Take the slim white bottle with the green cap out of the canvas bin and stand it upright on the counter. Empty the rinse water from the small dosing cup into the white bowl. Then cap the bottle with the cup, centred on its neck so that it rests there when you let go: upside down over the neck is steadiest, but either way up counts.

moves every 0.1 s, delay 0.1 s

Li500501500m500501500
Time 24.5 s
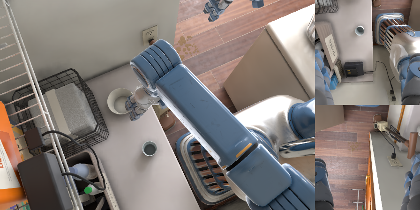C575 R556663372500600500409500459115t500428616i515570617m485570617e625613338 L499660297500600500591500541114t500572616i515429617m485429617e550606239

L498503500501499500500t500495500i500506500m500506500
L494509499503498500500t500488500i500512500m500512500
L487521499506496500500t500488500i500512500m500512500
L479533498510493500500t500489499i500511499m500511499
L472542497513490501500t500490499i500511499m500511499
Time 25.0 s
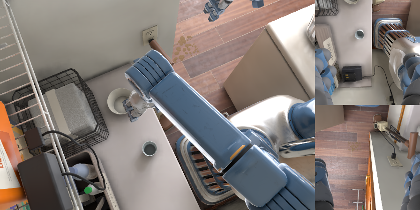C575 R556663372500600500409500459115t500428616i515570617m485570617e625613338 L495666297500600507589497545098t500561616i515441618m485441618e550606239

L468548496515487503500t500489500i500511500m500511500
L468551494514484505500t500488500i500512500m500512500
L469551491513482507500t500488500i500512500m500512500
L470551488511480509500t500488500i500512500m500512500
L470551486509478510500t500494500i500504500m500504500
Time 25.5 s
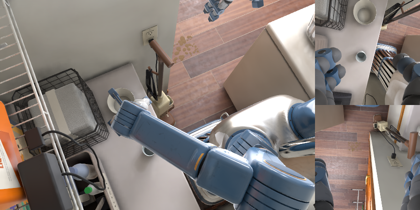C575 R556663372500600500409500459115t500428616i515570617m485570617e625613338 L478693294488595530574489567067t500546616i515456617m485456617e545606242

L472551480505476511500t500494499i500505499m500505499
L474550475502473513500t500498500i500502500m500502500
L477545472500472513500t500497500i500503500m500503500
L480538469498474512500t500489498i500509499m500509499
L482533467496474511500t500497500i500503500m500503500
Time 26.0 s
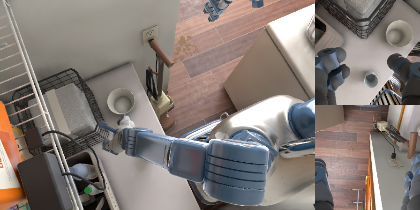C575 R556663372500600500409500459115t500428616i515570617m485570617e625613338 L464719283455587522537496593054t500539616i515462617m485462617e532609252

L483529464495473512500t500493498i500506499m500506499
L484524463495471514500t500503501i500499501m500499501
L485516464495471515500
L488509466495472516500
L491502467495473518500
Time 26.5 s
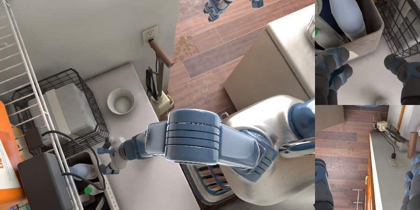C575 R556663372500600500409500459115t500428616i515570617m485570617e625613338 L455732264433573486486506599048t500536616i515465618m485465618e516617267

L493497467495475520500i500499500m500499500
L496494469495477520500
L498493474496481517500
L499494482496487512500
L500496489497492508500
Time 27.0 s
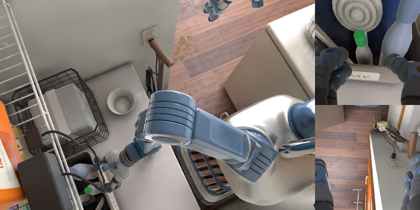C575 R556663372500600500409500459115t500428616i515570617m485570617e625613338 L452730248426547451446502584050t500537616i515465618m485465618e506628278

L500498495
hold
hold
L497502497500501500500t500499500i500502500m500502500
L494504495500502501500t500495500i500506500m500506500
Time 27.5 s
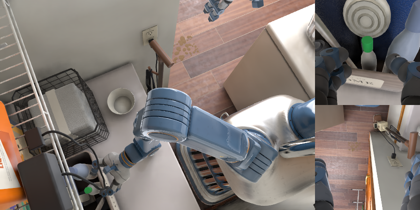C575 R556663372500600500409500459115t500428616i515570617m485570617e625613338 L452729246426542447442500581050t500537616i515464618m485464618e505630280

L490506491499506502500
L488507489498511503500t500495500i500506500m500506500
L489508489499511502500t500495500i500506500m500506500
L490508491500509502500t500495500i500506500m500506500
L490506492500506502500t500495500i500506500m500506500
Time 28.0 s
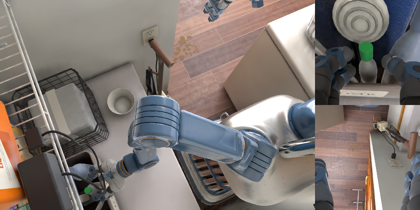C575 R556663372500600500409500459115t500428616i515570617m485570617e625613338 L446733241418539458454500589037t500531616i515471618m485471618e500636278

L491505493499504501500t500495500i500506500m500506500
L493503495t500495500i500506500m500506500
L496501497t500495500i500506500m500506500
L498500499t500494500i500506500m500506500
Lt500494499i500507499m500507499
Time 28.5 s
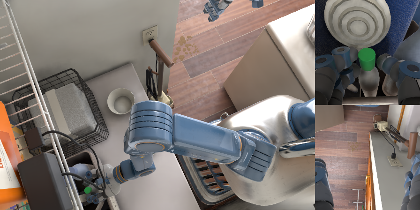C575 R556663372500600500409500459115t500428616i515570617m485570617e625613338 L442735238415537462459500591022t500524616i515479618m485479618e496640276

Lt500494500i500507499m500507499
Lt500499499i500502499m500502499
Lt500493496i500506496m500506496
Lt500487492i500511493m500510493
Lt500483490i500514492m500514492
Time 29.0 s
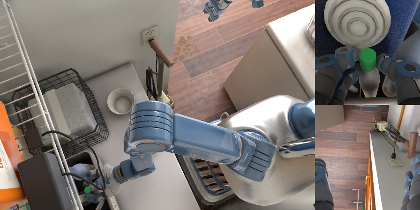C575 R556663372500600500409500459115t500428616i515570617m485570617e625613338 L442735238415537462459500591016t500521616i515483618m485483618e496640276

Li500513493m500513493
Lt500485491
hold
hold
L501495501501499501500
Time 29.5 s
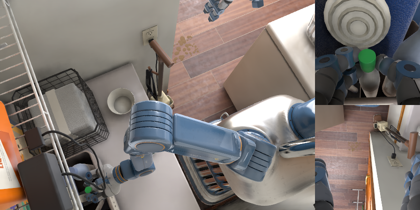C575 R556663372500600500409500459115t500428616i515570617m485570617e625613338 L442735239415537462459500591014t500520615i515483617m485483617e496640276

L503488502501497503500
L505478502500494506500
L508469501499491508500
L513465499497488511500
L518465498495485513500
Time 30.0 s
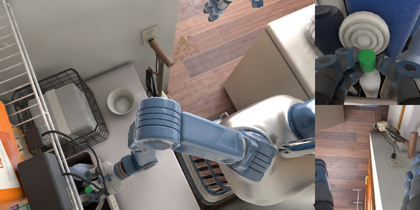C575 R556663372500600500409500459115t500428616i515570617m485570617e625613338 L445725239417529453449496586014t500520615i515483617m484484617e500634276

L521467498494485515500
L522469499494485516500
L524473501495486517500
L526475503496486518500
L529475504496487517500
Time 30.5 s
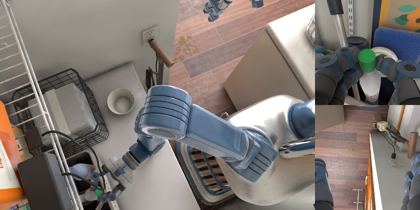C575 R556663372500600500409500459115t500428616i515570617m485570617e625613338 L457708239429501430430485570014t500520615i515483617m484484617e505631282

L530475506498488516500
L528473508500488514500
L526470509501488511500
L524469510503488507500
L522469511504488504500
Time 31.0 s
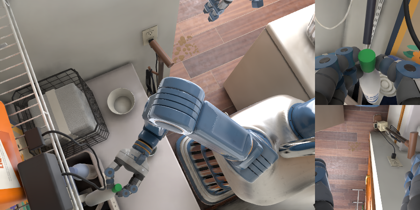C575 R556663372500600500409500459115t500428616i515570617m485570617e625613338 L472694243449486415422468553014t500520615i515483618m484484617e510626284

L520476512505492500500
L519487512506495496500
L519503513508496490500
L519519513511495484500
L517535512514494481500
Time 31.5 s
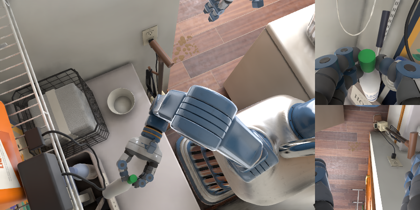C575 R556663372500600500409500459115t500428616i515570617m485570617e625613338 L484688250460503409412471538014t500520615i515483617m485484617e521615276

L513545511514493480500
L508552508512494482500
L504554505510495486500
L501552502507496490500
L498547500505497493500i501514492m501512493
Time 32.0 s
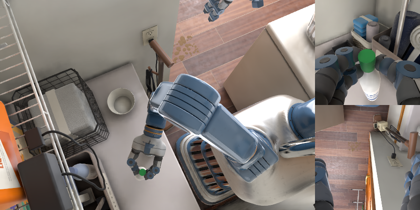C575 R556663372500600500409500459115t500428616i515570617m485570617e625613338 L489715254476533409403495524014t500520615i515483617m484484617e516621284

L497538499503499496500
L497528499502500498500
L498518499
L499510499
L499504499
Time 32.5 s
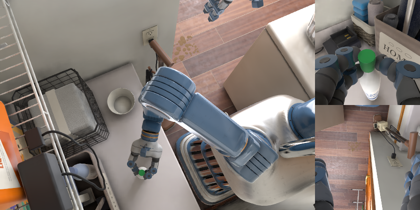C575 R556663372500600500409500459115t500428616i515570617m485570617e625613338 L487732254480538410402500522014t500520615i515483617m485484617e506634293

hold
hold
hold
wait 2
L501498500
hold
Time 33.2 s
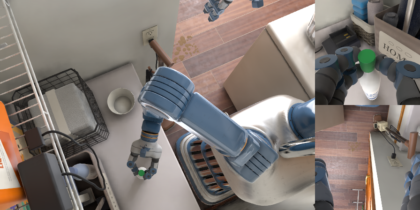C575 R556663372500600500409500459115t500428616i515570617m485570617e625613338 L487732253479538410402500522014t500520615i515483617m485484617e506635293

hold
hold
L500502499
L500505498501500499500
L500507498
L500509498501500499500
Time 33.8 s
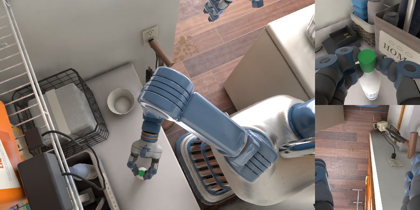C575 R556663372500600500409500459115t500428616i515570617m485570617e625613338 L487733253480538410402500522014t500520615i515483617m485484617e505636294

L501507499
L501504499
hold
L500500500
hold
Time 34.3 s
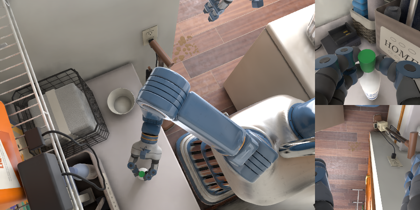C575 R556663372500600500409500459115t500428616i515570617m485570617e625613338 L487737253480539410402501522014t500520615i515483617m485484617e504638295

hold
L501500500t500489494i502511494m500509495
L501501499t500496498i501504498m500503498
Lt500501500i500499500m500499500
Lt500501500m500499500
Lt500502500i499498500m500498500
Lt500502500i499498500m500498500
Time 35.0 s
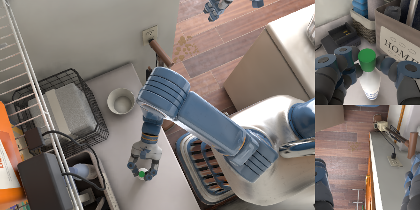C575 R556663372500600500409500459115t500428616i515570617m485570617e625613338 L487737253480539410402501522018t500522616i515481618m485482617e504638295

L500501501t500506500i499493500m499492500
L501505506499501500500t500513500i500488500m499486500
L503510512498503500500t500517500i500483500m499482500
L507520524497508501500t500519500i500481500m500481500
L511529536496513502500t500519500i500480500m500480500
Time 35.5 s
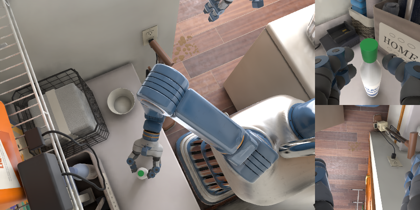C575 R556663372500600500409500459115t500428616i515570617m485570617e625613338 L488740256477537410403501526043t500535616i515470618m485469617e503641298

L515536544495517503500t500519500i500479500m500480500e508547548
L516539546495518503500t500516500i500482499m500482500e515552549
L514539540496516502500t500510500
L510535531497512501500
L505527519499507501500
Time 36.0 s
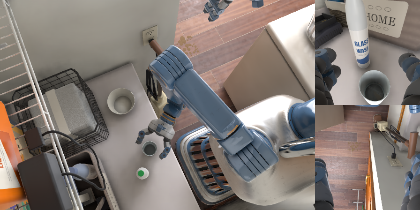C575 R556663373500600500409500459115t500428616i515570617m485570617e625613338 L496760279450528418415501553088t500557616i515446618m485446618e510666322

L501518510500504500500
L500509503
hold
L500500499
hold
hold
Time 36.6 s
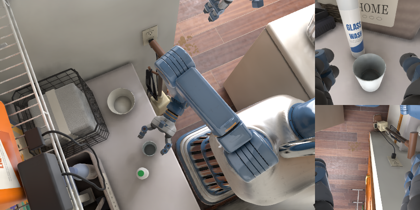C575 R556663372500600500409500459115t500428616i515570617m485570617e625613338 L497767283445528421418501557091t500558616i515444617m485444618e513676327

hold
L500504500t500496500i500506501m500504500
L500509500
L499517499i500506500m500505500
L497524497500500501500t500496500i500504500m500505500
L496525495t500496500i500504500m500505500
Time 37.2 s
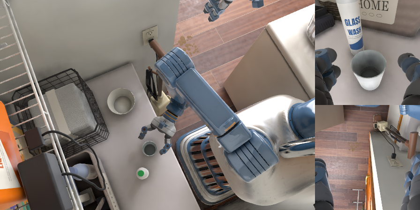C575 R556663372500600500409500459115t500428616i515570617m485570617e625613338 L496771283445528421418501557084t500555616i515449618m485447617e513680328

L496523494t500496500i500505500m500505500
L496518493t500496500m500505500
L495513493501501500500t500496500i500505500m500505500
L496508494t500496500i500505500m500505500
L498504496t500496500i500505500m500505500
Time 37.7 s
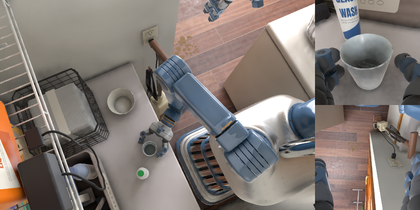C575 R556663372500600500409500459115t500428616i515570617m485570617e625613338 L494783279445527421418500557073t500550616i515454618m485453617e513691327

L500502498t500496500i500505500m500505500
Lt500496500i500505500m500505500
L500500500t500495500i500505500m500505500
Lt500495500i500505500m500505500
Lt500495500i500505500m500505500
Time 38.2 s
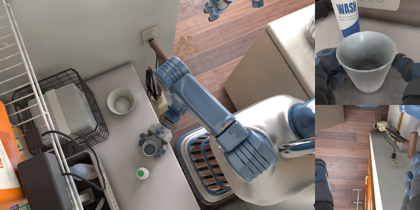C575 R556663372500600500409500459115t500428616i515570617m485570617e625613338 L493784278445527421418500558062t500544616i515460618m485460618e513693327

Lt500495500i500505500m500505500
Lt500497500i500501500m500505500
Lt500500499m500505500
Lt500497499i500503499m500502499
Lt500494499i500506499m500503499
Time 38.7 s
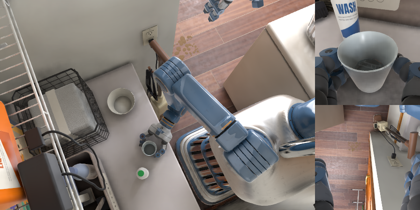C575 R556663372500600500409500459115t500428616i515570617m485570617e625613338 L493784279445527421418500558054t500541616i515463618m485465618e513693327

Lt500491498i500507498m500505498
hold
L500499500
L499495501500501500500
L498490503500502500500
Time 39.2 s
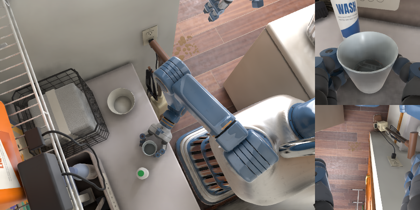C575 R556663372500600500409500459115t500428616i515570617m485570617e625613338 L493784279445527421418500558052t500540616i515464617m485465617e513693327

L494484508500507500500
L490479514500512500500
L485477521500516499500e507476506
L482477525499519497500
L481479525498520493500
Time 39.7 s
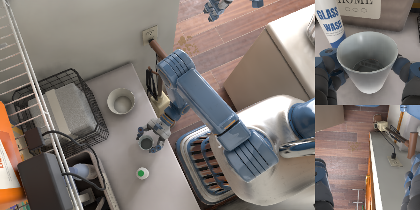C575 R556663372500600500409500459115t500428616i515570617m485570617e625613338 L489775285432528432429500571052t500540616i515464617m485465617e515683329

L482483523496519490500
L483485521495518488500
L484487521494518487500
L484489521492517487500
L483490521492516488500
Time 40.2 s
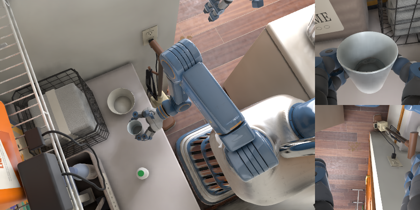C575 R556663372500600500409500459115t500428616i515570617m485570617e625613338 L479766298419539457460517590052t500540616i515464617m485465617e517668329

L483492521493514490500
L484494520494511492500
L487496516496507495500
L491497510498504498500
L495499505
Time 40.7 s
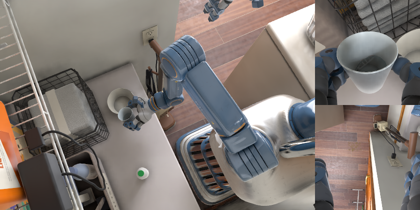C575 R556663372500600500409500459115t500428616i515570617m485570617e625613338 L471762309418548470486534593052t500540616i515464617m485465617e517659326

L499499501500500500500
hold
hold
L500500500
hold
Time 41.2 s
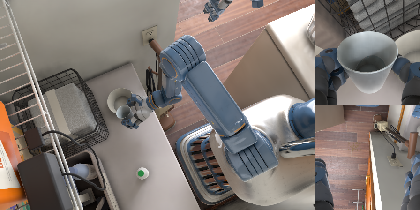C575 R556663372500600500409500459115t500428616i515570617m485570617e625613338 L470762310417548471487535593052t500540616i515464617m485465617e517658326

L500500500499501499500
L500500502497503497500
L499500506493506493500
L498500510488510489500
L497500510484514487500
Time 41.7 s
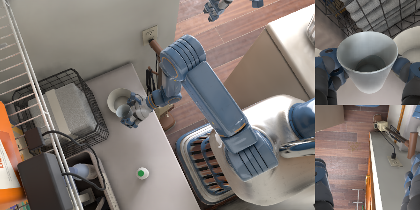C575 R556663372500600500409500459115t500428616i515570617m485570617e625613338 L469762311419551472494540591052t500540616i515464617m485465617e518657326

L495501508482517486500
L494501505482517487500
L494501503482516490500
L495501502484515492500
L495501501486513494500
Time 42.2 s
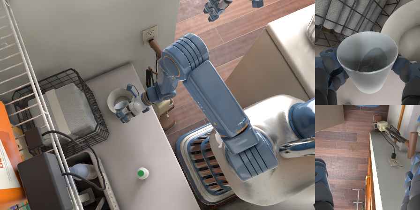C575 R556663372500600500409500459115t500428616i515570617m485570617e625613338 L466763315424560476530565570052t500540616i515464617m485465617e519653325

L495500500488512495500
L496499500488511496500
L496498501488510497500
L496499501489510497500
L496499501489510498500
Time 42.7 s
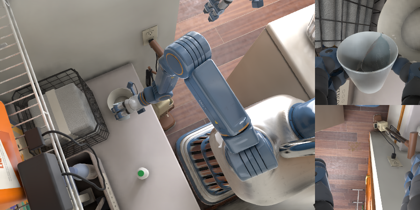C575 R556663372500600500409500459115t500428616i515570617m485570617e625613338 L464763316424561478549576543052t500540616i515464617m485465617e520654326

L496498501488510499500
L497498502488510499500
L498498503487510499500
L497498503487510499500
L497498504488510500500
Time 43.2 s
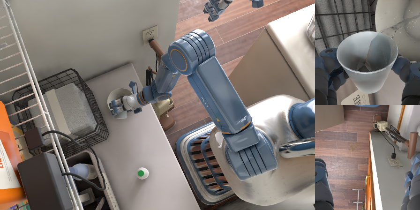C575 R556663372500600500409500459115t500428616i515570617m485570617e625613338 L462762317421558479557581514052t500540616i515464617m485465617e524655329

L497499504488509501500
L498499505487509501500
L499498505486509501500
L499497506486509502500
L499497508484510504500
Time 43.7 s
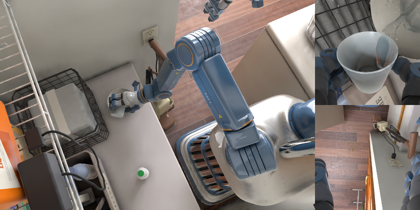C575 R556663372500600500409500459115t500428616i515570617m485570617e625613338 L460762320417552480555582483052t500540616i515464617m485465617e529659334

L499497509481511505500
L501497510478511506500
L502497511478510507500
L502498510482508506500
L501498506488506505500
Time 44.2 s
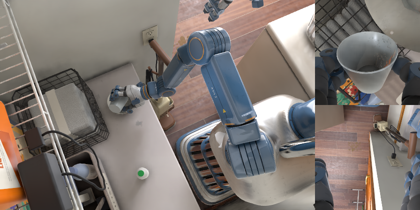C575 R556663373500600500409500459115t500428616i515570617m485570617e625613338 L460760325409536481540573445052t500540616i515464617m485465617e539669341

L501499502493503503500
hold
hold
L500499500
hold
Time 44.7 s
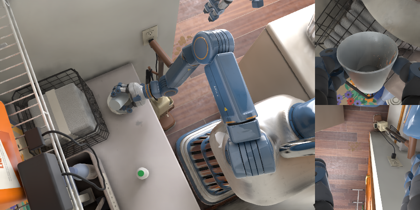C575 R556663372500600500409500459115t500428616i515570617m485570617e625613338 L461760327406529482534567434052t500540616i515464617m485465617e542673342

L501498498
L503494493498500501500
L506487486496499502500
R501499499 L512479476491497503500
L518472467486495505500
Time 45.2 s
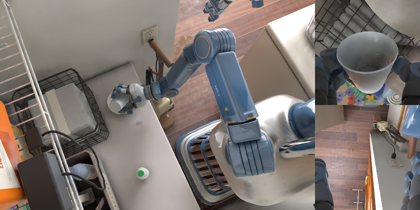C575 R556663373500600500409500459115t500428616i515570617m485570617e625613338 L462757324406527481533566432052t500540616i515464617m485465617e543671342

L523466460481493507500
L526464456477490508500
L527464454475488507500
L526465453474486506500
L525467452475484505500
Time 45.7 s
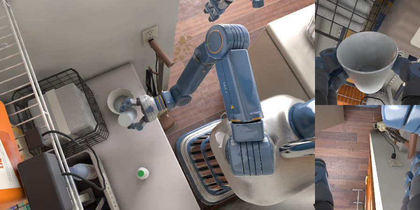C575 R556663372500600500409500459115t500428616i515570617m485570617e625613338 L474740302408505461538542418052t500540616i515464617m485465617e551667344

L525468450475483503500
L524470448476482501500
L522473447479481500500
L518477446484481500500
L512484447490483499500
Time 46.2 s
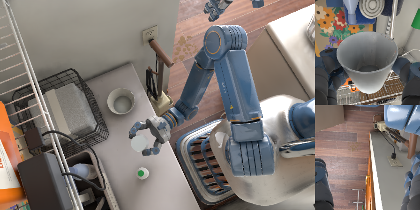C575 R556663372500600500409500459115t500428616i515570617m485570617e625613338 L487723275424478438562507422052t500540616i515464617m485465617e549669343

L504494455495488499500
L498502466499493500500
L495505479
L495505489500499500500
hold
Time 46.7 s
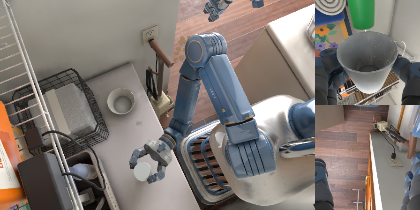C575 R556663372500600500409500459115t500428616i515570617m485570617e625613338 L488720254437472427576500435052t500540616i515464617m485465617e536676341

L500501499
hold
hold
hold
L499504500
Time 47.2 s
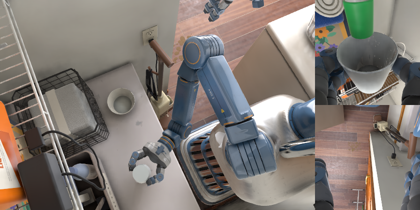C575 R556663372500600500409500459115t500428616i515570617m485570617e625613338 L487721252437472427576500435052t500540616i515464617m485465617e535677340

L498509500
L498516500
L498523500
L499525499501500500500
L500524499
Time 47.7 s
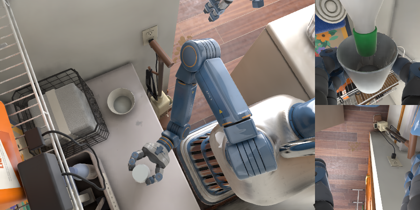C575 R556663372500600500409500459115t500428616i515570617m485570617e625613338 L487728253438472427576500435052t500540616i515464617m485465617e534683340

L500521499
L500518500
L500513500
L500509500
L500506500e501508499
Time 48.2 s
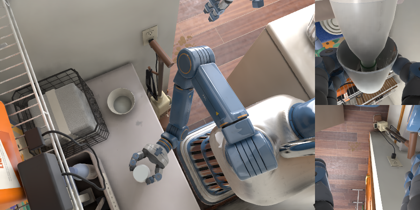C575 R556663372500600500409500459115t500428616i515570617m485570617e625613338 L486738253437473427576500435052t500540616i515464617m485465617e532692339

L501504499e504507501
Le502502501
L500500500
hold
hold
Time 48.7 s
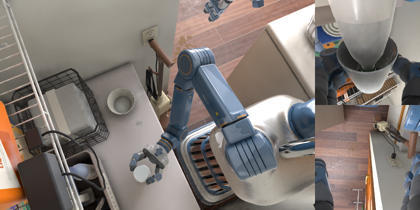C575 R556663372500600500409500459115t500428616i515570617m485570617e625613338 L486740253437473427576500435052t500540616i515464617m485465617e532694339

Lt500495499i500505499
L500501500t500498500i500502500m500502500
Lt500501500i500499500m500499500
Lt500501500m500498500
Lt500502500i500498500m500498500
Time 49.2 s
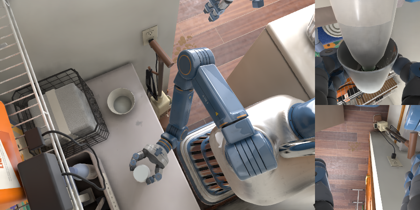C575 R556663372500600500409500459115t500428616i515570617m485570617e625613338 L486741253437473427576500435054t500541616i515463617m485464617e532695339

Lt500502500i500497500m500497500
Lt500506500i500493500m500493500
L501500500t500511500i500488500m500488500
L504500504t500514500i500485500m500484500
L509500509t500510500
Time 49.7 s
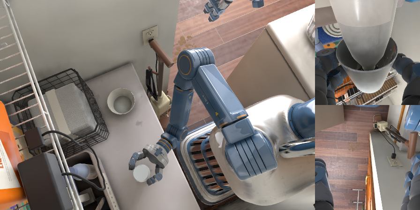C575 R556663372500600500409500459115t500428616i515570617m485570617e625613338 L486741253437473427576500435065t500546616i515457618m485458617e532695339

L517499518
L523499526
L525497529
L524495528
L518495521
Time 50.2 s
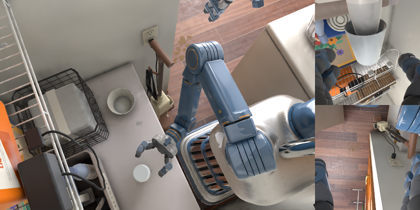C575 R556663372500600500409500459115t500428616i515570617m485570617e625613338 L496740264437473427576500435087t500556616i515446618m485446617e540689342

L511496512
L505498505
L501499501
hold
hold
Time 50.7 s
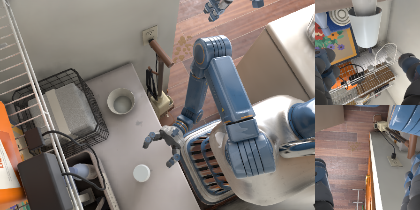C575 R556663372500600500409500459115t500428616i515570617m485570617e625613338 L502739270437473427576500435087t500556616i515446617m485446617e544684344

hold
hold
hold
L500501499
hold
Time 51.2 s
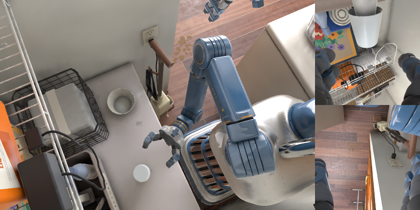C575 R556663372500600500409500459115t500428616i515570617m485570617e625613338 L502739270437473427576500435087t500556616i515446617m485446617e544684344

hold
hold
hold
hold
hold
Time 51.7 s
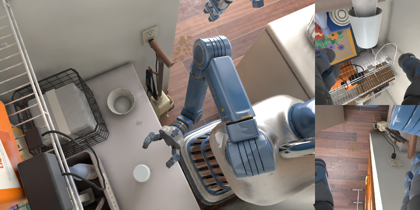C575 R556663372500600500409500459115t500428616i515570617m485570617e625613338 L502739270437473427576500435087t500556616i515446617m485446617e544685344

hold
hold
hold
hold
hold
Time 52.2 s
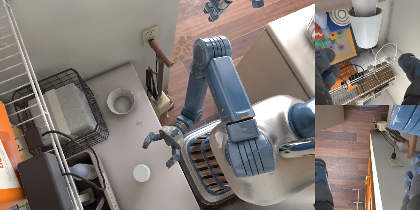C575 R556663372500600500409500459115t500428616i515570617m485570617e625613338 L502739270437473427576500435087t500556616i515446617m485446617e544685344

hold
hold
hold
hold
hold
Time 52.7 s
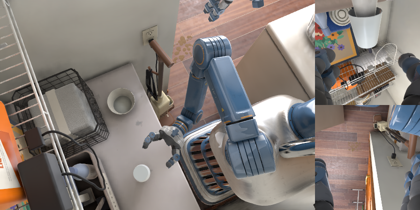C575 R556663372500600500409500459115t500428616i515570617m485570617e625613338 L502739270437473427576500435087t500556616i515446617m485446617e544685344

done
